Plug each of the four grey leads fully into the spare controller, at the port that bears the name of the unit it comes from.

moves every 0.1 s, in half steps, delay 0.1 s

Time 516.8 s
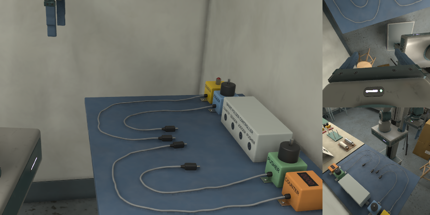C524 R438567511500600500503500400110e418480430

hold
R500504500
R500516500e500516500
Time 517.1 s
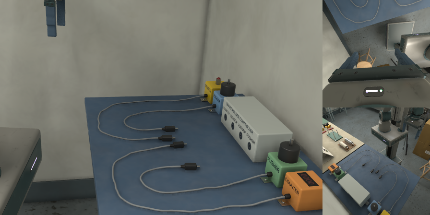C524 R438567511500600500503500400110e418480430

R500532500e500534500
R500546500e500546500
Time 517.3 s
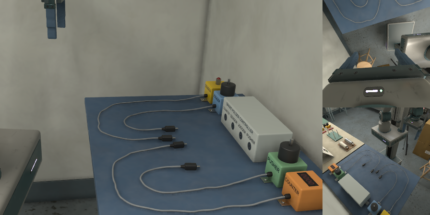C524 R438569511500600500503500400110e418481430

R500556500e501546502
R500552500e501544502
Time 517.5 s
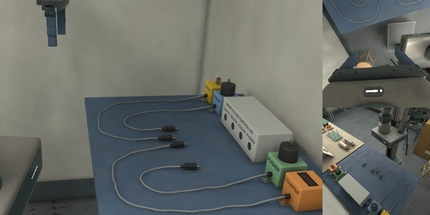C524 R438574511500600500503500400110e418485431

R500546500e500542500
R502540499e499542498
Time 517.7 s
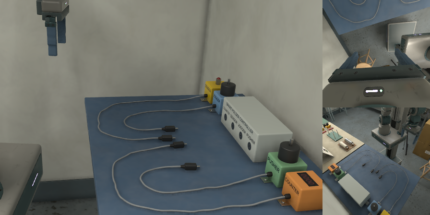C524 R438580511500600500504500400110e418490431

R500542497e499544498
R499544498e500544500
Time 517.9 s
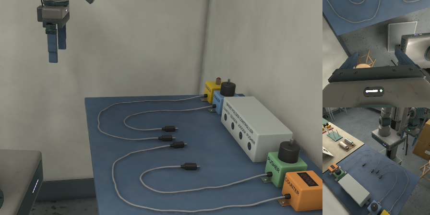C524 R438584511500600500503500400110e418494431

R500540500e500544500
R500530500e499542496
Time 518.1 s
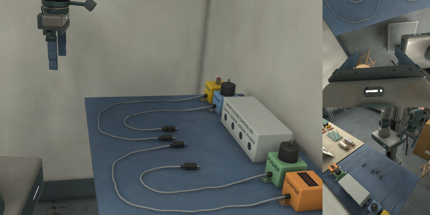C524 R438589511500600500503500400110e418499431

R500514500e499528496
hold
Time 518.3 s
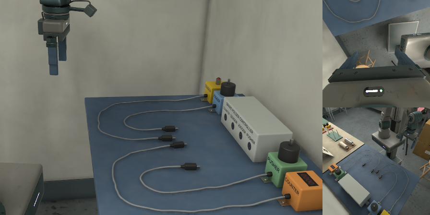C524 R438592511500600500503500400110e418504431

hold
hold
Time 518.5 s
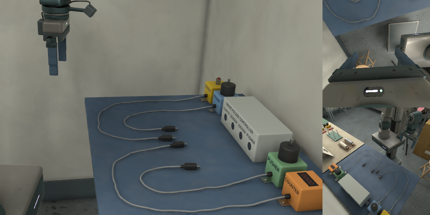C524 R438591511500600500503500400110e418505430

hold
R509504498
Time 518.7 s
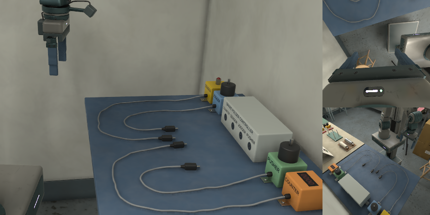C524 R438592511500600500503500400110e418505430

R520508499500500497495
R539514496500498494500
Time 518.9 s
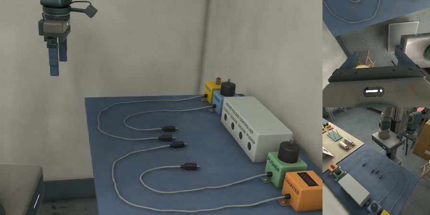C524 R439592511500600500503500400110e418505430

R557520493501498492494
R580528489501498489500
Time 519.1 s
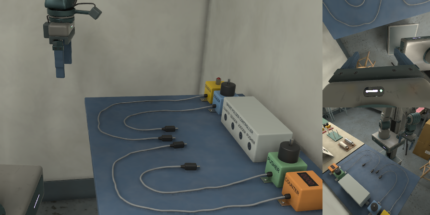C524 R444594511503600500504500400099e419505431

R596534489501498486493
R604536490501496483500
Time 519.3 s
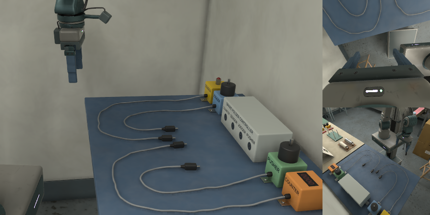C524 R453597510507600501505500400092e420505432

R607536490501496483494
R609536489501496483500
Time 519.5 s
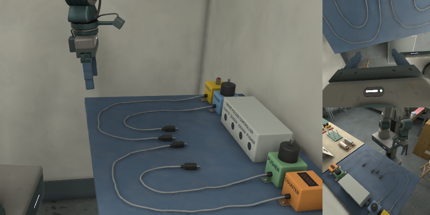C524 R463600509513599501507500400086e422506434

R609536489501496483493
R607536487501496483500
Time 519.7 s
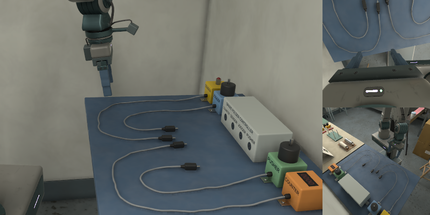C524 R475604508518598501508500400079e425507437

R604536490501496483496
R597534491503498485500
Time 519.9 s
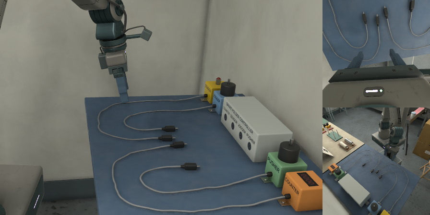C524 R486608506524597502509500400075e429509439

R584528491501498486497
R564520492501498489500
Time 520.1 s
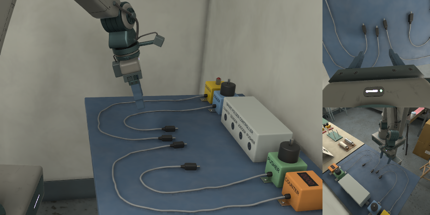C524 R496612506529596503510500401072e433511442

R546514495501498492500
R529510497
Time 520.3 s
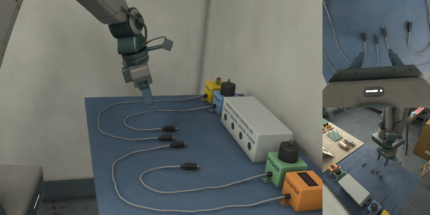C524 R502613505532595503511500401072e435512444

R516506497500500497500
R507502499
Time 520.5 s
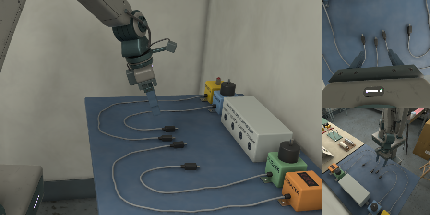C524 R505615505533594504511500401072e437513445

hold
hold
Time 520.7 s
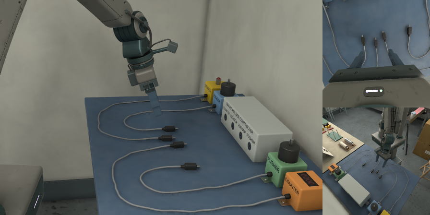C524 R505615505534594504511500401072e437513445

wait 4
R503508500500500500495
R506518500500500500482
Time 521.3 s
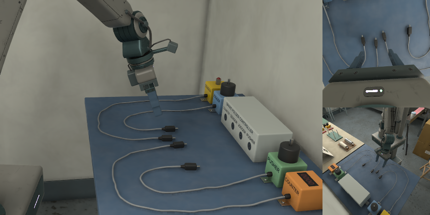C524 R505615505534594504511500401072e437513445

R513534500
R517548501500500500480
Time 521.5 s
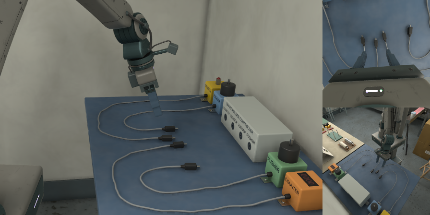C524 R506616505534594504511500401054e438514446

R524564503500502500500
R527574504
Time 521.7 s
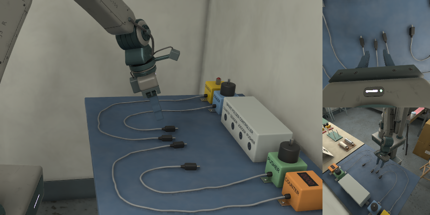C524 R507621505534594503511500401034e440515449

R525570502
R521558500
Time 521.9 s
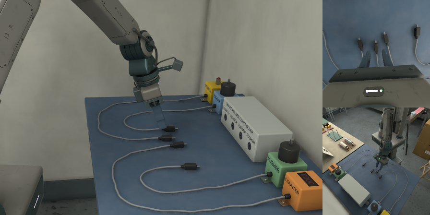C524 R510629505534594503510500401034e443519453

R514538501
R510524502502500499497
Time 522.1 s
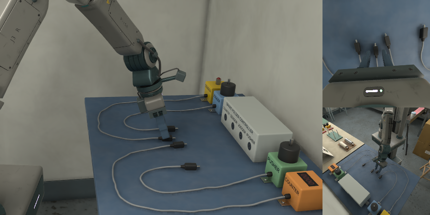C524 R512634505534594503510499401034e446522456

R504510502
hold
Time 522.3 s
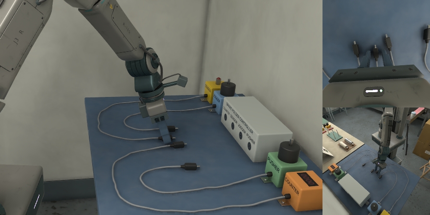C524 R514638506534594503510500401031e447523457

hold
R500500500500500500469
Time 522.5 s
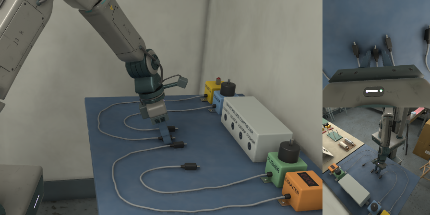C524 R514638506535594504510500401031e447523458

hold
hold
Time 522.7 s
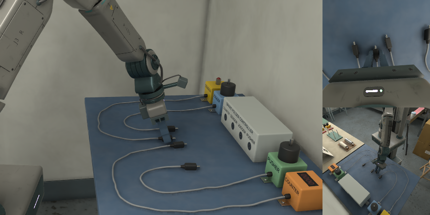C524 R514638505535594504510500401014e447523458

hold
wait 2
R503494500
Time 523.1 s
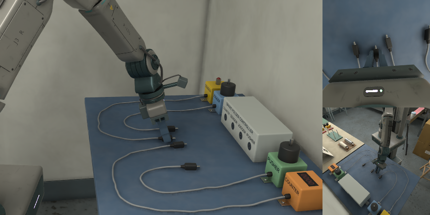C524 R514638506535594504510500401014e447523458

R510484502
R525472508
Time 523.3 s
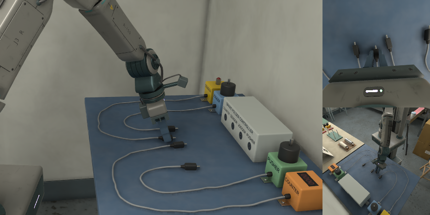C524 R514637506535594504510500401014e447523458

R542468512500498500500
R567474517500494500500
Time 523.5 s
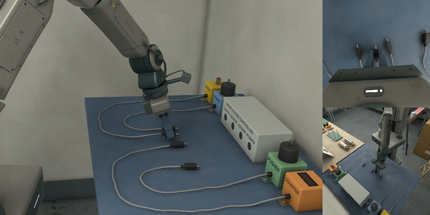C524 R517634507535594504510500401014e448523457

R586484524501490502500
R596494529501488502500
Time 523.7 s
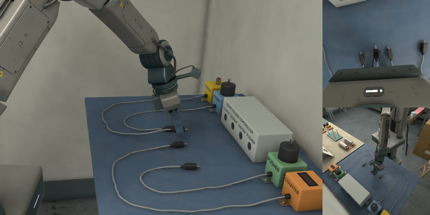C524 R524632509534594504513500401014e451525456

R594500527500488500500
R583502524502490499500
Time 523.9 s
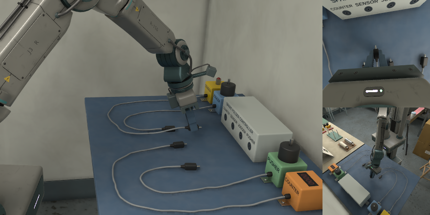C524 R534631512533594506517500402014e458529456

R574502519502494499500
R557502512
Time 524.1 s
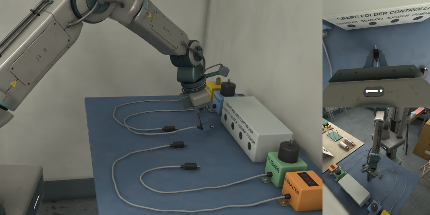C524 R543632514533594507521500402014e464534457

R542502509
R526500506
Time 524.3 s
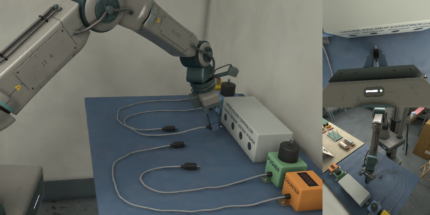C524 R548632515533594507521500402014e469539458

R517498504
R507500502
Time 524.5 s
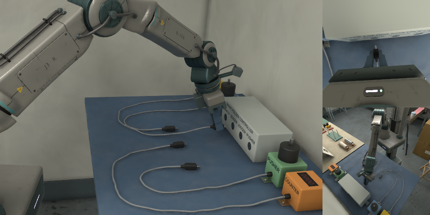C524 R551632516533594508521500402014e470541458

hold
hold
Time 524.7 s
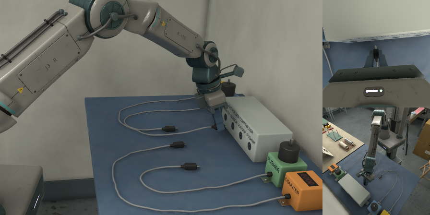C524 R551632516533594507521500402014e471542459

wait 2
R504500502
R508500503
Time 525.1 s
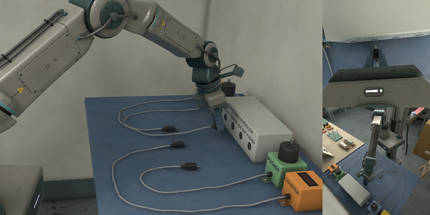C524 R551632516533594508521500402014e471542459

R514500504
R520500504
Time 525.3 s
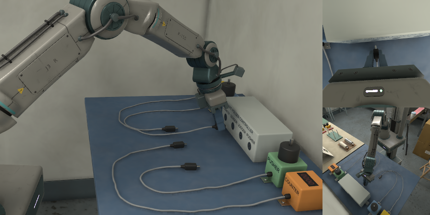C524 R552632517533594508521500402014e472542459

R522500505
R521502503
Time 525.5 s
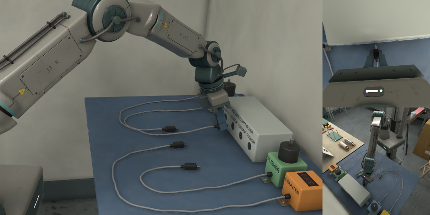C524 R554632517533594508521500402014e473544459

R520500504
R522502505
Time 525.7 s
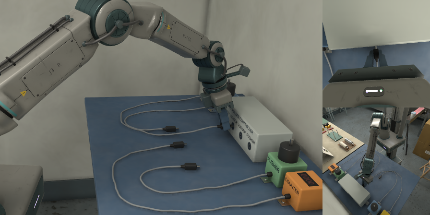C524 R556632518533594507521500402014e474546460

R522502505
R521502506
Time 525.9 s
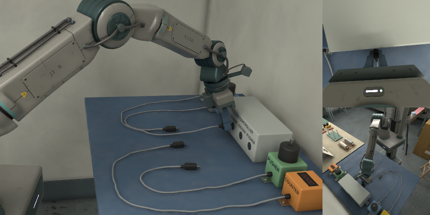C524 R557632518533594507521500402014e475548460

R517502504
hold
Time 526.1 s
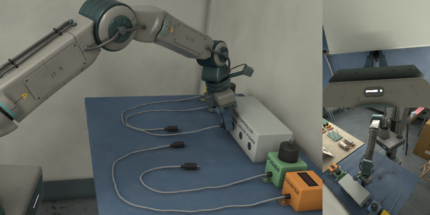C524 R558632518532594507521500402014e476549460

hold
R508502503
R501502502
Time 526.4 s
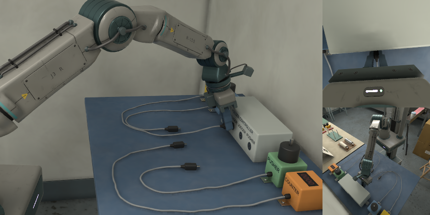C524 R558632518532595507521500402014e476549460

R498502501
R497500500
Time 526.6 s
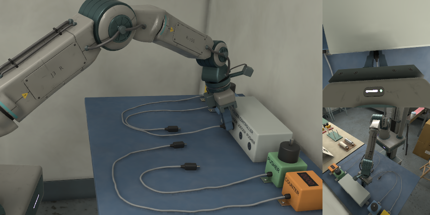C524 R558632518533594507521500402014e475548460

hold
hold
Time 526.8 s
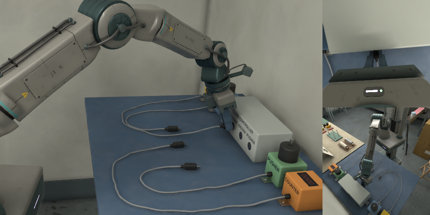C524 R558632518533594508521501402014e475547460

R499500498500500500518
hold
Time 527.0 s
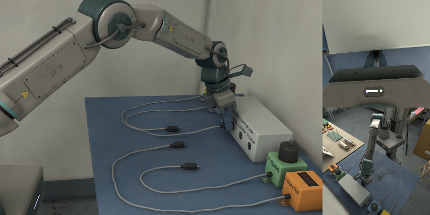C524 R558632518534594508521501402014e475547460

hold
hold
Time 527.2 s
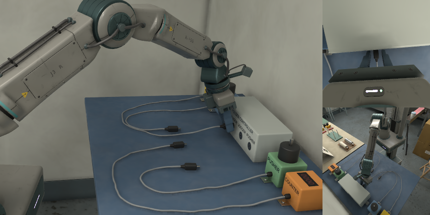C524 R558632518534594508521501402032e475547460

hold
R497494500
R492484499
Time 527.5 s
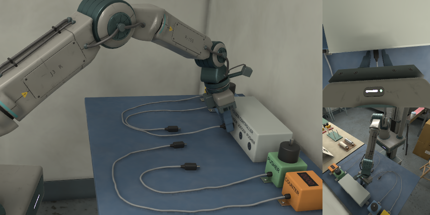C524 R558632518534594508521501402032e475547460

R482470497
R469462495
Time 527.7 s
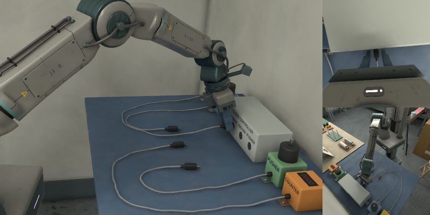C524 R557631518534594508521501402032e474546459

R446466499
R426476503498502501500
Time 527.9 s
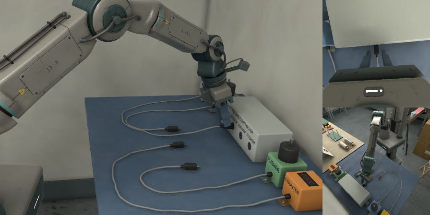C524 R554627517534594508521501402032e472542458

R409488507498504501500
R401498508500506500500
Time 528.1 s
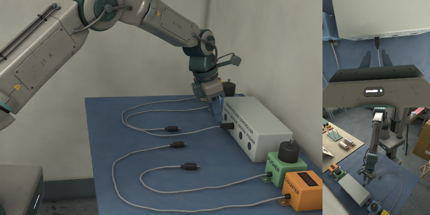C524 R547624518533594507521500402032e467537458

R399506507500506500500
R403508506
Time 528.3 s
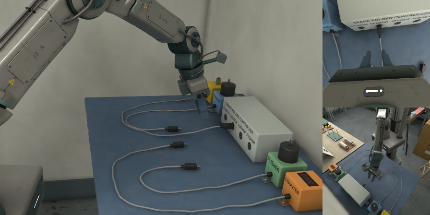C524 R537624518534594507519500402032e460531458

R416512506
R429512503
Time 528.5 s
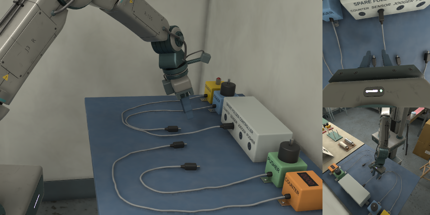C524 R526625519534594506517501401032e454528458

R446512504
R462508501
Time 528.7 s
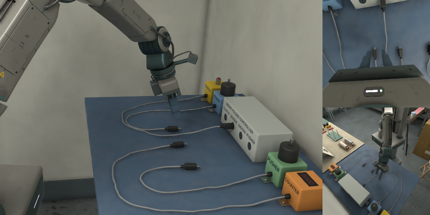C524 R519626520534594506517501401032e450525459

R477506501
R484504500
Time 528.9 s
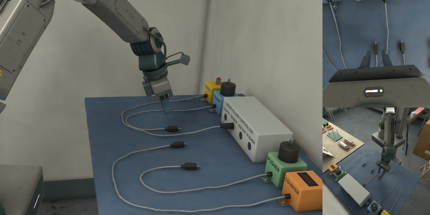C524 R514627520534594506517500401032e447524459

hold
hold
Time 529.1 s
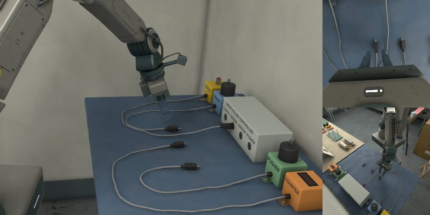C524 R513627520534594506517500401032e447524459

hold
hold
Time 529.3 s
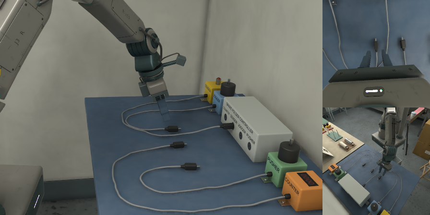C524 R512628520534594506517500401032e446524459

hold
R504504502
R510510502500502500500
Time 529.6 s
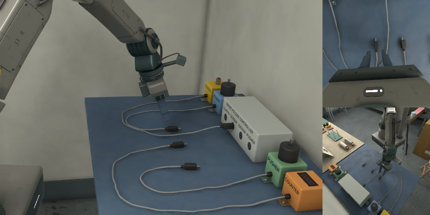C524 R512628520534594506517500401032e446524459

R517520501
R524530501500502500500
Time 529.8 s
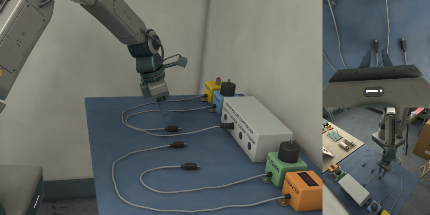C524 R514629520534594506516500401032e447525460

R524538501500502500500
R518538503
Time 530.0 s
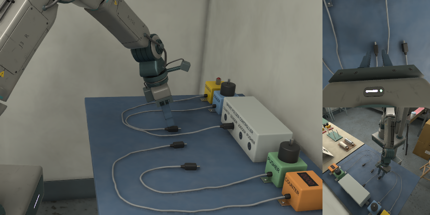C524 R516633520534594506516500401032e449527461

R511530504
R507518502
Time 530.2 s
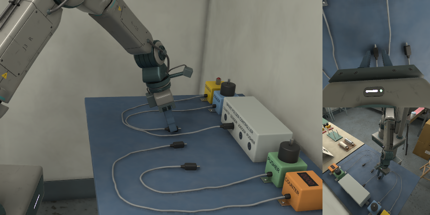C524 R518637521534594505515500401032e451529463

R504508499
R502502499
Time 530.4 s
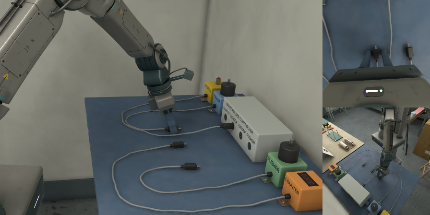C524 R519638521534594505515500401032e452531464

R502500499500500500468
hold
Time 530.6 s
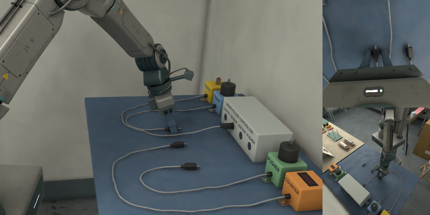C524 R519638521534594505515500401030e452531464

hold
hold
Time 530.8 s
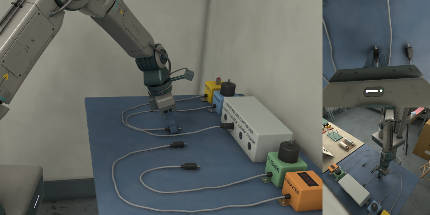C524 R519638521534594505515500401014e452531464

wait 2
R502494499
R506484498
R512470492
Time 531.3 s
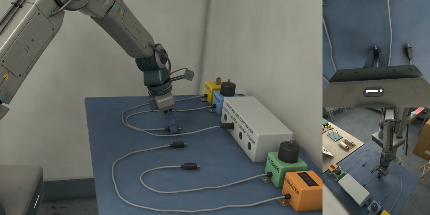C524 R519638521534594505515500401014e452531464

R522458486
R541458471500498500500
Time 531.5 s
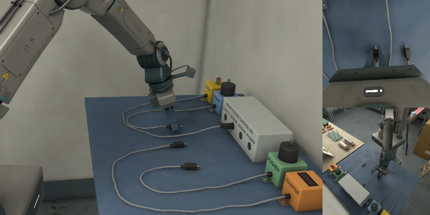C524 R520635520534594505515500401014e452530463

R557464459500496500500
R572478446500496500500
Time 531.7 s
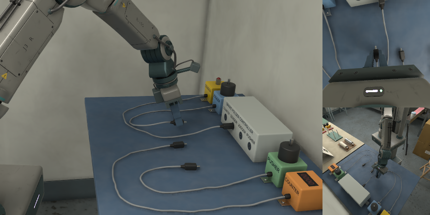C524 R523631518534594506516500401014e453528460

R576492441500496500500
R577502442500494500500
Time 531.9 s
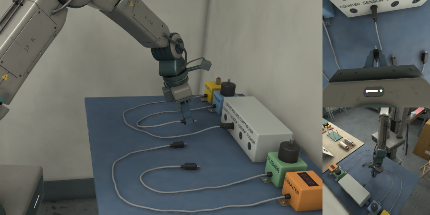C524 R531628512534594506517500402014e457528456

R576504451
R569510467500496500500
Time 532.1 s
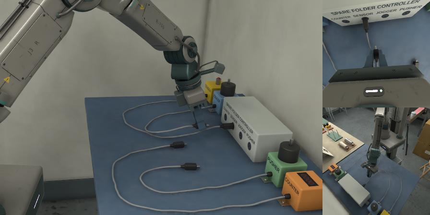C524 R539628506533594507519500402014e461529452

R560516481
R547516494
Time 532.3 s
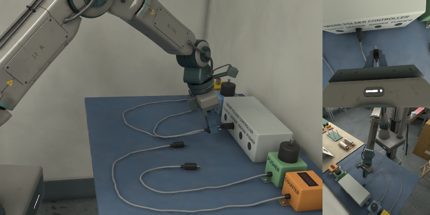C524 R546629502533594507521500402014e466531451

R534514500
R521510503
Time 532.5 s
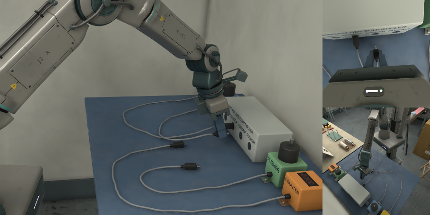C524 R552631501533594507521500402014e470534450

R513506502
hold
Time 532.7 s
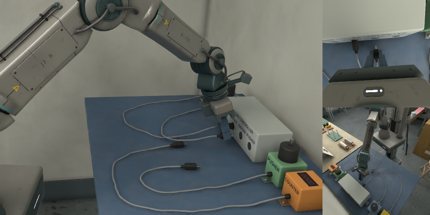C524 R554632502533594507521500402014e472536451

hold
hold
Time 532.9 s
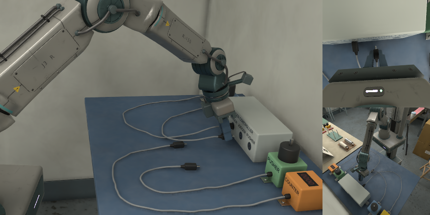C524 R555632502533594507521500402014e472537451

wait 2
R506500500
R510500502
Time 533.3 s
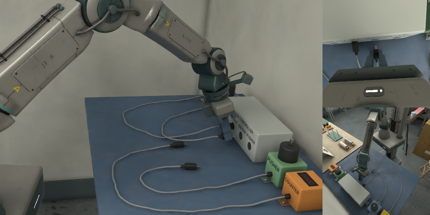C524 R555632502533594507521500402014e472537451

R515500503
R518498503
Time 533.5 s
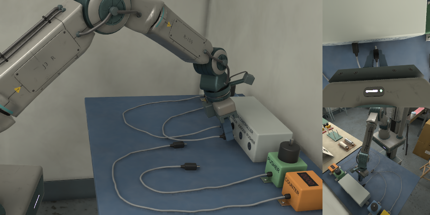C524 R556632502533594507521500402014e473538451

R521498503
R521500503
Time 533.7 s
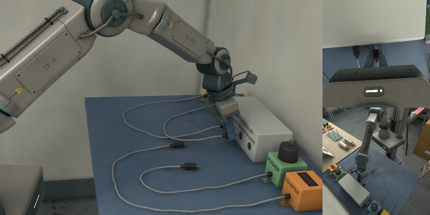C524 R558632503533594507521500402014e474539452

R521500503
R521500503
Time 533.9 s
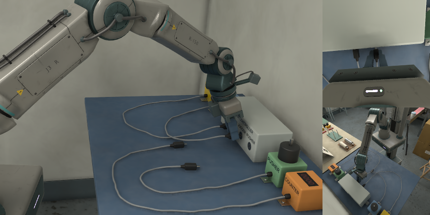C524 R560632503533594507521500402014e475540452

R521500503
R520502504
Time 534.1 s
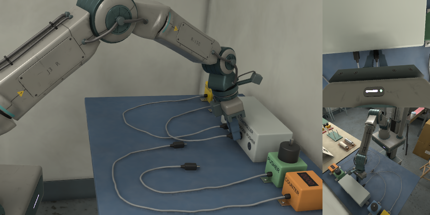C524 R561632503532594507521500402014e476542452

R517502504
hold
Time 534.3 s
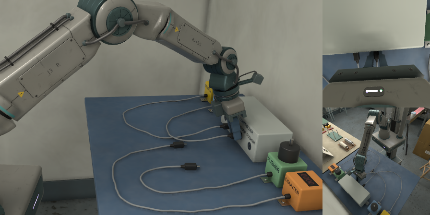C524 R561632503532595507521500402014e477543452

hold
R508502503
R501502502
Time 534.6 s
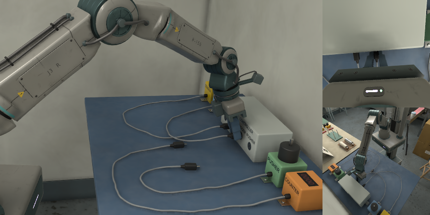C524 R561632503532595506521500402014e477543452

R498500501
R497500500
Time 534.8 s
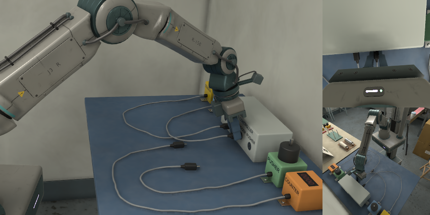C524 R561632503533594507521500402014e476542452

hold
hold
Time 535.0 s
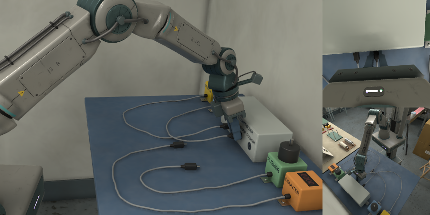C524 R561632503533594507521500402014e476541452

R499500498500500500518
hold
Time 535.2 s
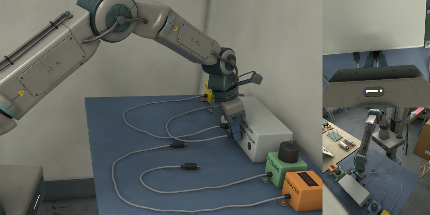C524 R561632503533594507521500402014e476541452

hold
hold
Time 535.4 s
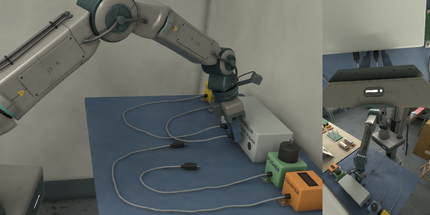C524 R561632503533594507521500402032e476541452

hold
R496492498
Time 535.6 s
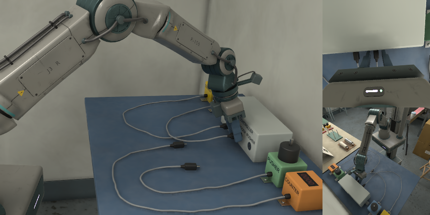C524 R561632503533594507521500402032e476541452

R490484498
R479468494
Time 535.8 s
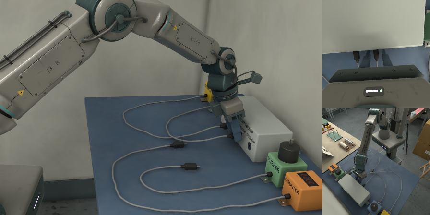C524 R560631503533594507521500402032e475541452

R469460485
R453462464500506500500
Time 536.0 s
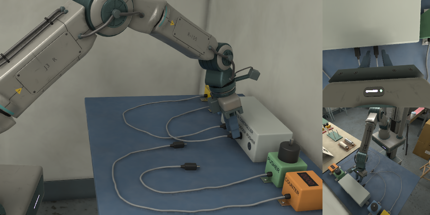C524 R558628502534594507521500402032e474538451

R439478441500512500500
R428492428500514500500
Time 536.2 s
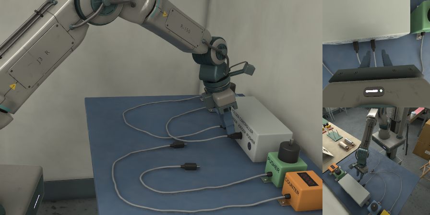C524 R553624498534594507519500402032e470533449

R425498422500514500500
R425504422498512501500
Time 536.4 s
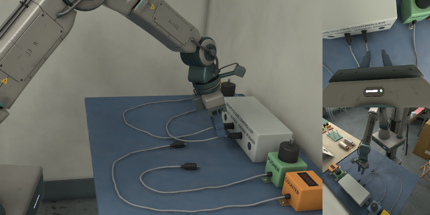C524 R545624490534594505513500401032e463526445

R426510426498510501500
R433514434
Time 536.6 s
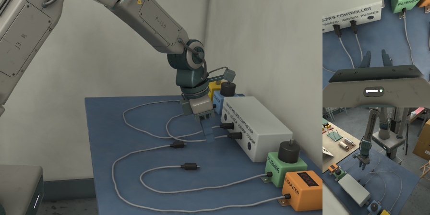C524 R537624482534594503509500400032e457520442

R441514443
R455512457
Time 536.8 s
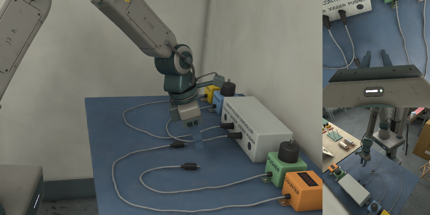C524 R531626475535594503508500400032e452517439

R467510470
R480506483
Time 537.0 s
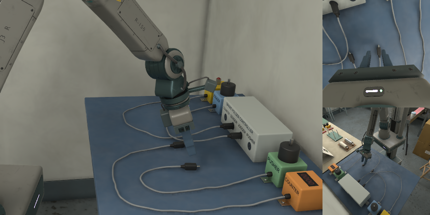C524 R526627471534594503508500400032e449514436

R488504489
hold
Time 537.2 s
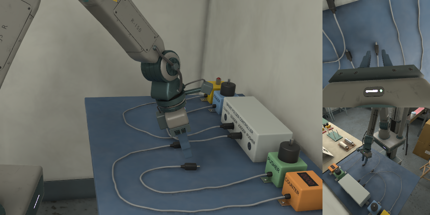C524 R524628470534594503508500400032e448513435

R499500498
hold
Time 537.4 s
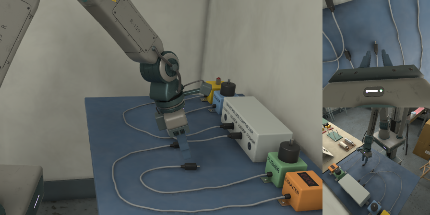C524 R524628469534594503508500400032e448513435

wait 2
R502504499
R504512499
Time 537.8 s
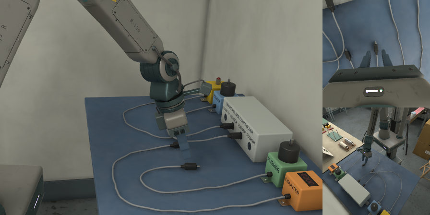C524 R524628469534594503508500400032e448513435

R508524501
R513532502
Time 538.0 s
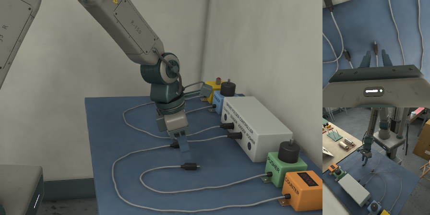C524 R525629469534594503508500400032e448514435

R513536502
R511536501
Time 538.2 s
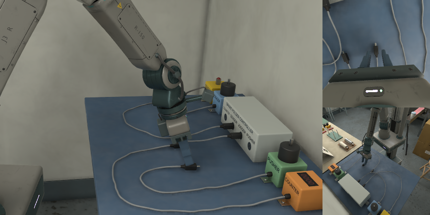C524 R526633469534594503508500400032e451515437

R508528501
R506518500
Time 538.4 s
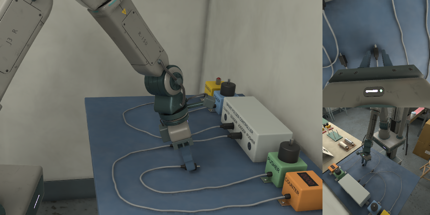C524 R527637469534594503508500400032e453517439

R503508500
hold
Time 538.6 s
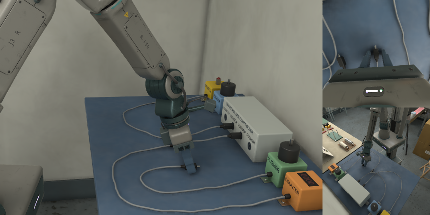C524 R528638470534594503508500400032e454518440

hold
R500500500500498500468
hold
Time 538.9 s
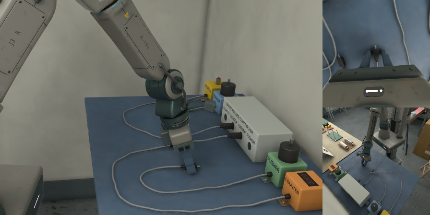C524 R528638470534594503508500400032e455518440

hold
hold
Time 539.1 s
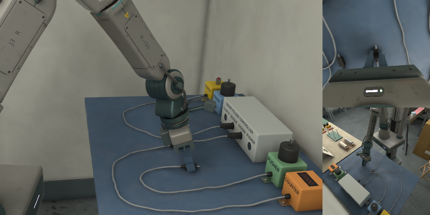C524 R528638470534594503509500400014e455518440

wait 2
R501492502
R505482503
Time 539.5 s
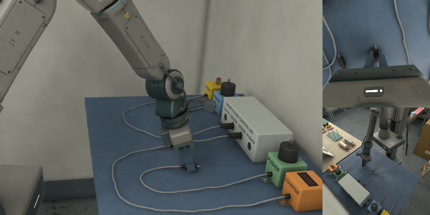C524 R528638470534594503509500400014e455518440

R515466508
R526456515
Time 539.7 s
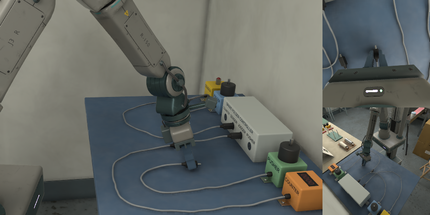C524 R528636470534594503509500400014e454518439

R544456531500496500500
R563466546500488500500
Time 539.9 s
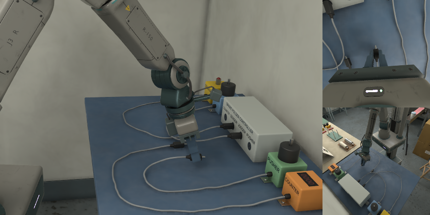C524 R532631472534594503509500400014e454517438

R576484556500484500500
R579500553502484499500
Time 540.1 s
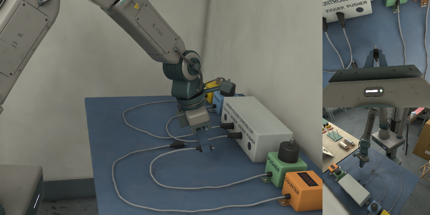C524 R537628476534594504512500401014e457519438

R573510543502488499500
R563514531
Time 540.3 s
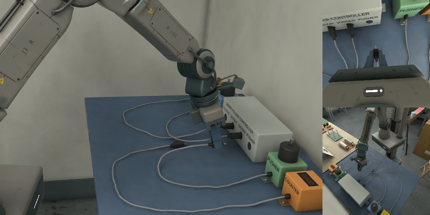C524 R547628483534594506519500402014e463523440

R549516521
R537514513
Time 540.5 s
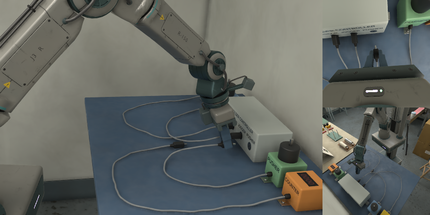C524 R553630486533594507521500402014e468528441

R524510506
R514506501
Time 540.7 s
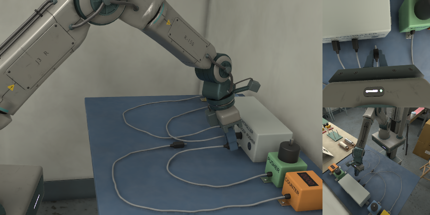C524 R556631487534594507520500402014e471531443

R506504500
hold
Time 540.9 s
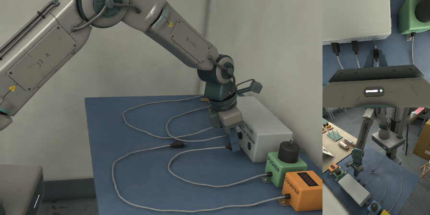C524 R558632487534594507521500402014e473533443

hold
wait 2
R504500502
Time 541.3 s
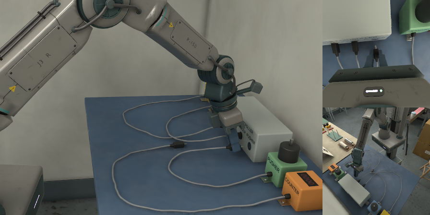C524 R558632487534594507520500402014e473533443

R510500502
R515500503
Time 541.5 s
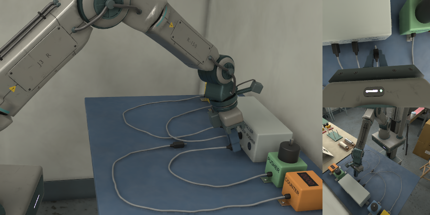C524 R558632487534594507521500402014e473533443

R520500504
R520502504
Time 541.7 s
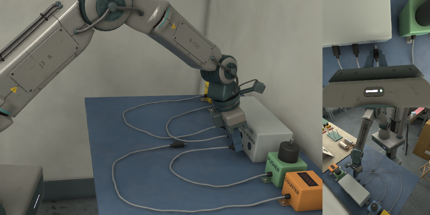C524 R560632488534594507520500402014e474534443

R522500505
R521500503
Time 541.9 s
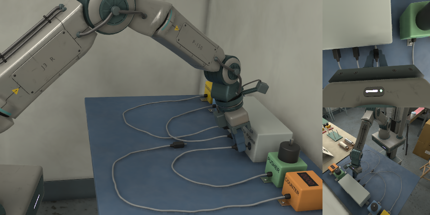C524 R562633488533594507520500402014e475536444

R522502505
R522502505
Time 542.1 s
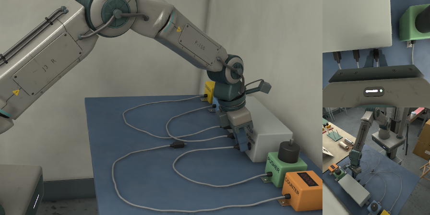C524 R563632488533594507520500402014e476537444

R524502506
hold
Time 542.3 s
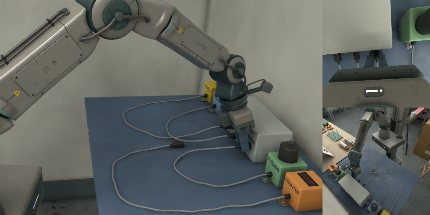C524 R564632489532594507520500402014e477538444

hold
R508502503
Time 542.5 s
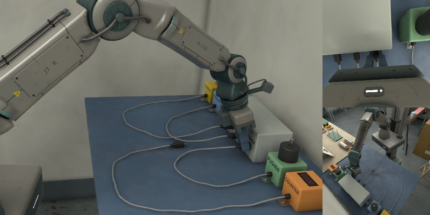C524 R564632489532595506520500402014e478539444

R503502500
R500500500
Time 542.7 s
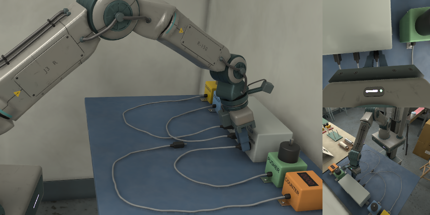C524 R564632489532594507521500402014e478538444

R497500500
hold
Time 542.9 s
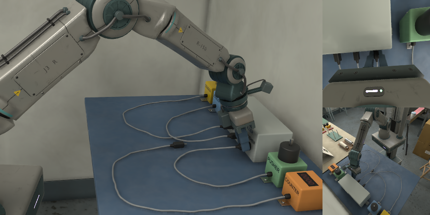C524 R564632489533594507521500402014e477537444

hold
R499500498500500500518
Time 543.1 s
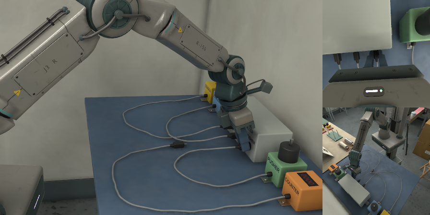C524 R564632489534594507521500402014e477537444

hold
hold
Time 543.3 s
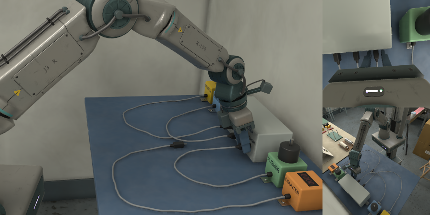C524 R564632488534594507521500402032e477537444

hold
R498498501
R497492500
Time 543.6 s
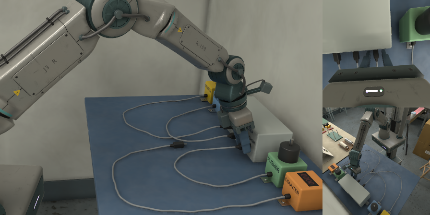C524 R564632488534594507521500402032e477537444

R492484499
R482472497
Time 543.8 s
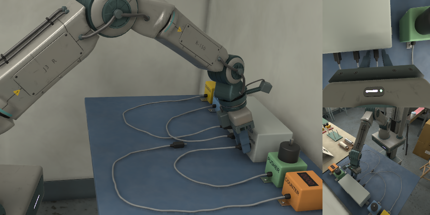C524 R563632488534594507521500402032e476537444

R467462499
R446464504500496500500
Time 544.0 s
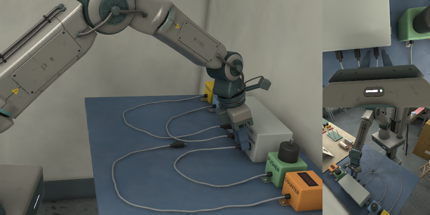C524 R562629488534594507521500402032e475535443

R423476511500494500500
R408490518498492501500
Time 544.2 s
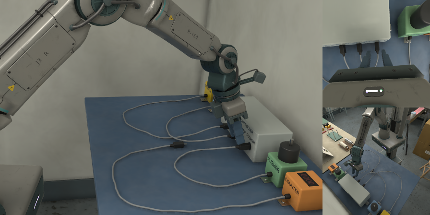C524 R557625489534594508522500402032e470530442

R400498522498492501500
R400506522500492500500
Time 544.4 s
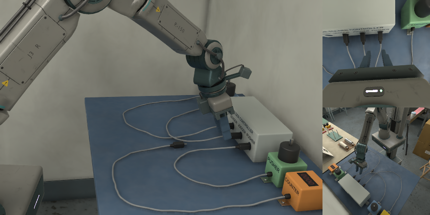C524 R547624490534594509524500403032e465525442

R403510519500494500500
R414512516
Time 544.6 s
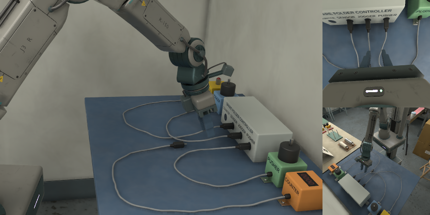C524 R537624493533594509527500404032e459521442

R427512513
R444510508
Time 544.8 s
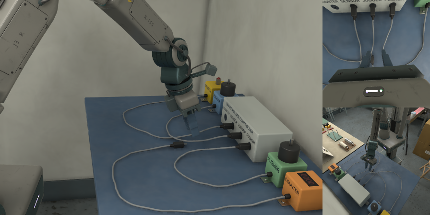C524 R528626494533594510528500404032e453519443

R460508505
R477506504
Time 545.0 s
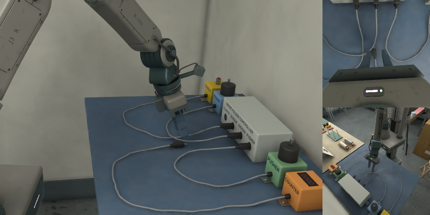C524 R521627495533594510528500404032e450517443

R486504502
R493502501
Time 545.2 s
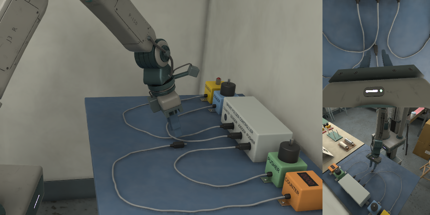C524 R519627496533594510528500404032e448517444

hold
hold
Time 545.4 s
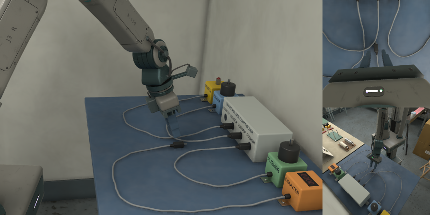C524 R518628496533594510528500404032e448517444

hold
hold
R503506500
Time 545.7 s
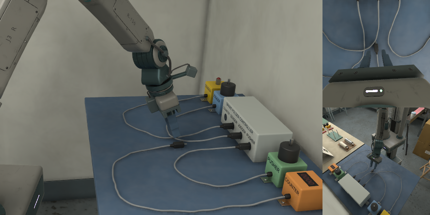C524 R518628496533594510528500404032e448517444

R506512500
R510524502500498500500
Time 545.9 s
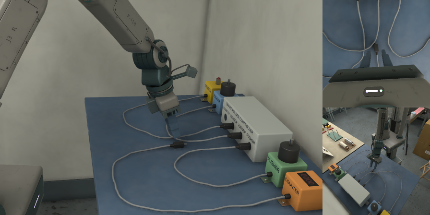C524 R518628496533594510528500404032e448517444

R511532504
R511538504
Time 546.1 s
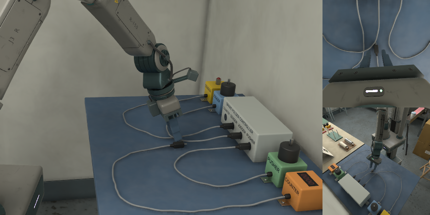C524 R519631496533594510529500404032e450518445

R511536504
R510528502
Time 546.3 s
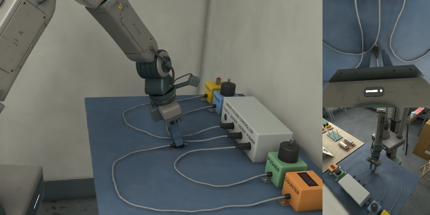C524 R520635497533594510529500404032e452520447

R507518502
R503508500
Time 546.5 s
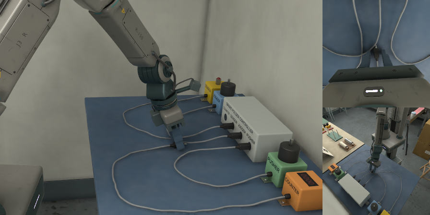C524 R521638497533594510529500404032e454522449

hold
R500502500500498500468
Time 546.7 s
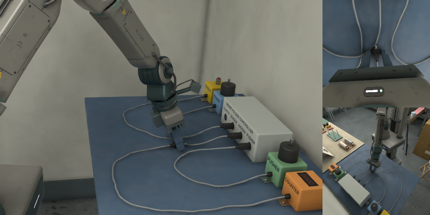C524 R521638497533594510529500404032e454522449

hold
hold
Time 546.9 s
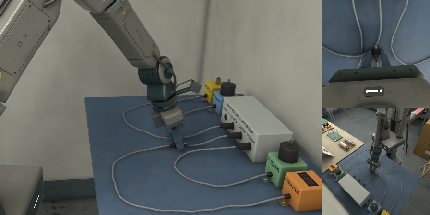C524 R522638497533594510530500405014e454522449

hold
hold
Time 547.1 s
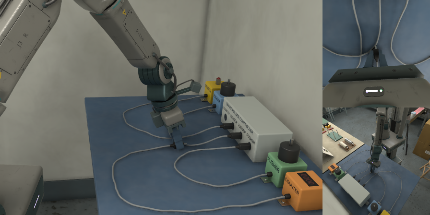C524 R521638497533594510530500405014e454522449

hold
R501494504
R504484507
R510468512
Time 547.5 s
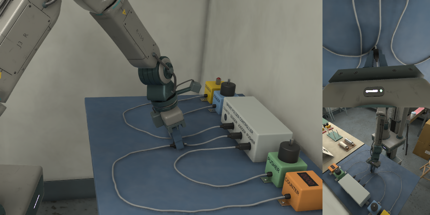C524 R521638497533594510530500405014e454522449

R518456524500502500500
R530458545500504500500e514508504
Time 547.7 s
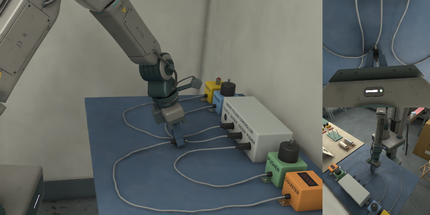C524 R522635498533594510530500405014e454521448

R539466567500506500500e524524522
R547482580500506500500e529542541
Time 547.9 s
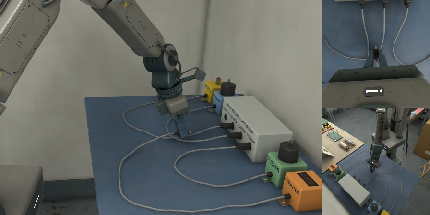C524 R525630503533594510529500404014e455522449

R548492588500508500500
R551500585502508499500
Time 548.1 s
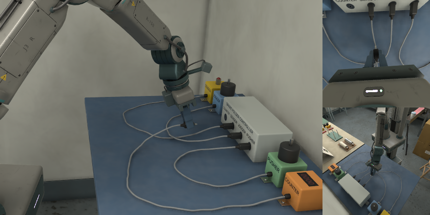C524 R530628511533594509527500404014e458526453

R552504579502508499500
R550510562
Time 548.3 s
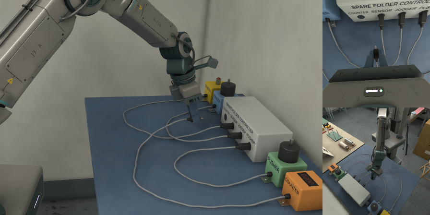C524 R535628520533594508524500403014e461533458

R549516545
R543516526502502499500
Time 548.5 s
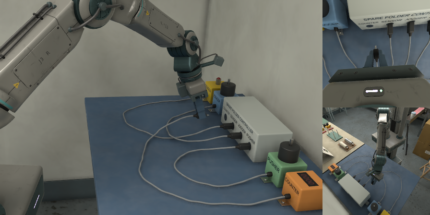C524 R540629527533594507522500402014e465540463

R534514516
R525510508
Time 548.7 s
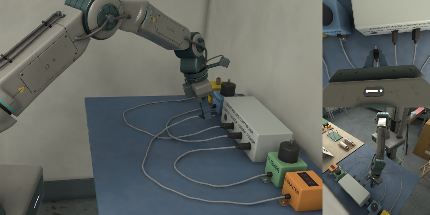C524 R545631530533594507521500402014e468545466

R515506503
R507502499
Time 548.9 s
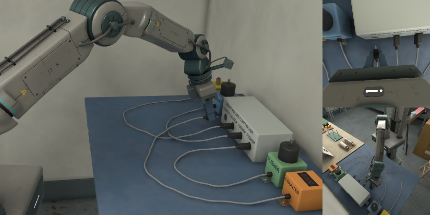C524 R547632531534594507521500402014e470548467

hold
hold
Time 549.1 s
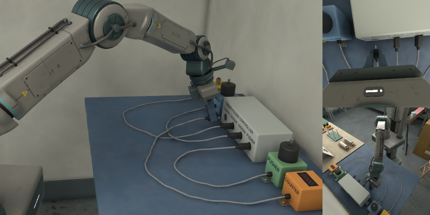C524 R548632531534594507521500402014e470549467

hold
R500500500
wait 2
R504498502
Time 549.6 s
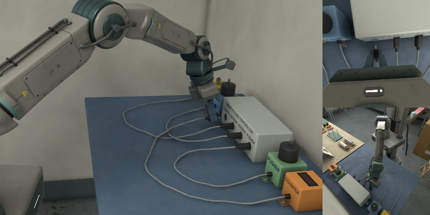C524 R548632531534594507521500402014e470549467

R510498502
R515500503
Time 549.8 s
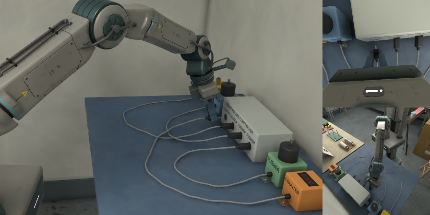C524 R549632532534594507521500402014e470550467

R518500503
R521500503
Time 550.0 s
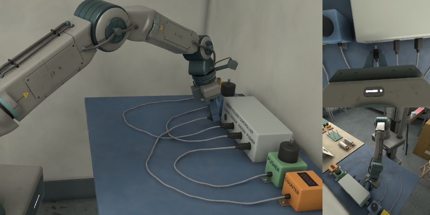C524 R551632532534594507521500402014e471551467

R521500503
R518500503
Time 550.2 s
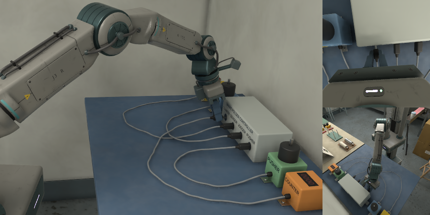C524 R553632532534594507521500402014e473553468

R521502503
R522502505
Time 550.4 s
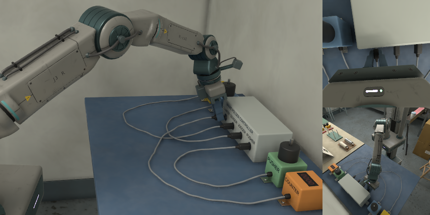C524 R554632533533594507521500402014e474555468

R522502505
R517502504
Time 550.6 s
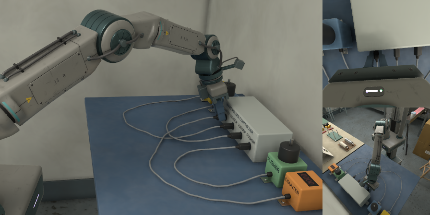C524 R555632533533594506521500402014e475557469

hold
R517502504
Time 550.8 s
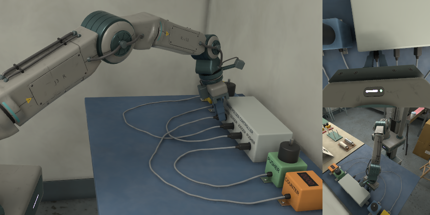C524 R555632533532594506521499402014e475558469

hold
R515502503
R510502502
R503502500
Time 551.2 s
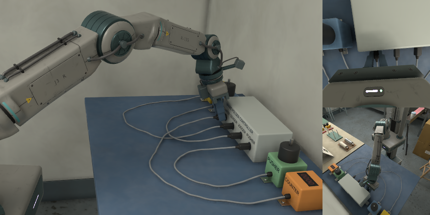C524 R555632533532594506521499402014e475558469

R498502501
R497500500
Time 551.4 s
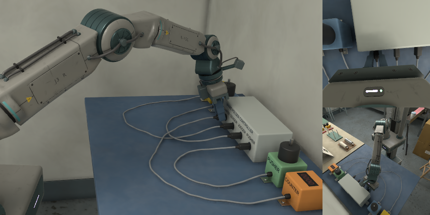C524 R555632533533594507521500402014e475557468

hold
hold
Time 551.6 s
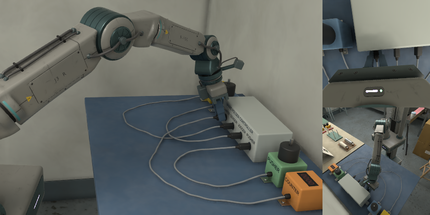C524 R555632533534594507521500402014e474556468

R499500498500500500518
hold
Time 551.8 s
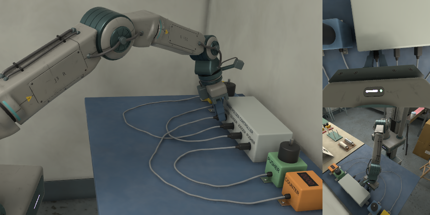C524 R555632533534594507521500402014e474556468

R497500500
hold
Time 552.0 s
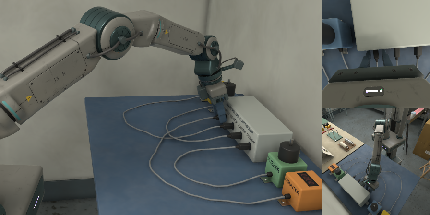C524 R554632533534594507521500402032e474555468

hold
R497492497
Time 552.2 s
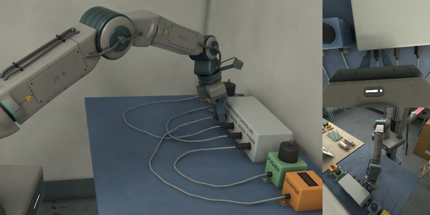C524 R554632533534594507521500402032e474555468

R490480495
R479462491
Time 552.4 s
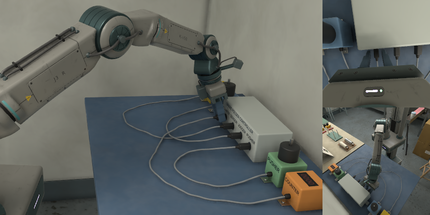C524 R554631533534594507521500402032e474555468

R468448488500500500528
R453438472
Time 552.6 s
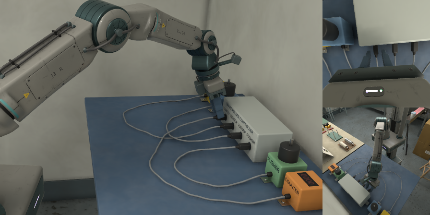C524 R551627532534594507521500402032e472551467

R441434458498500501540
R433432446500500500527
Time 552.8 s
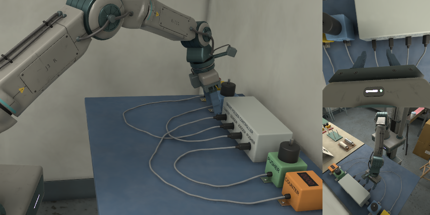C524 R546621528534594507521500402071e468544464

R435436445500500500532
R442444450
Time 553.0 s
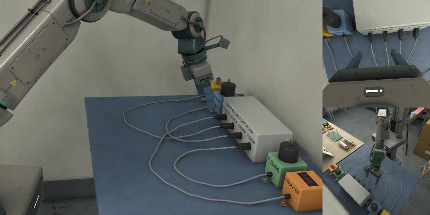C524 R539614523534594508521500402100e463534459

R453456461498500501506
R468472475
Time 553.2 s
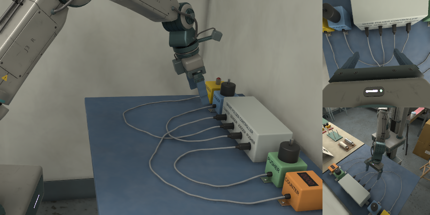C524 R534608518534594508521500402110e457526454

R480482483
R491492492
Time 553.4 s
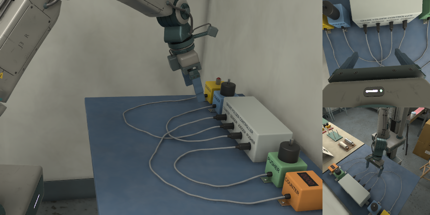C524 R531605515534594507521500402110e453523451

hold
hold
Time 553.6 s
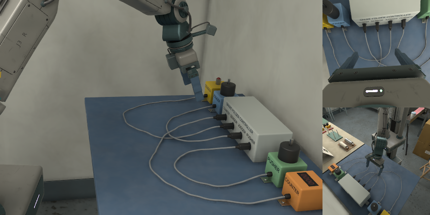C524 R530605515534594507521500402110e452521450

hold
hold
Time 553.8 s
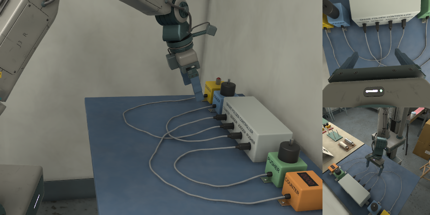C524 R530605515534594507521500402110e452522450

hold
hold
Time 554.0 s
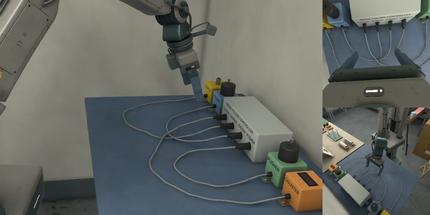C524 R530605515534594507521500402110e452522450

hold
hold
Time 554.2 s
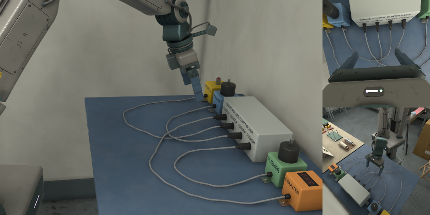C524 R530605515534594507521500402110e453522450

hold
hold
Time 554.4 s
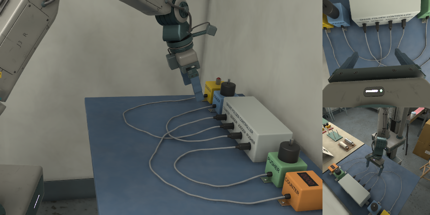C524 R530605515534594507521500402110e453522450

done
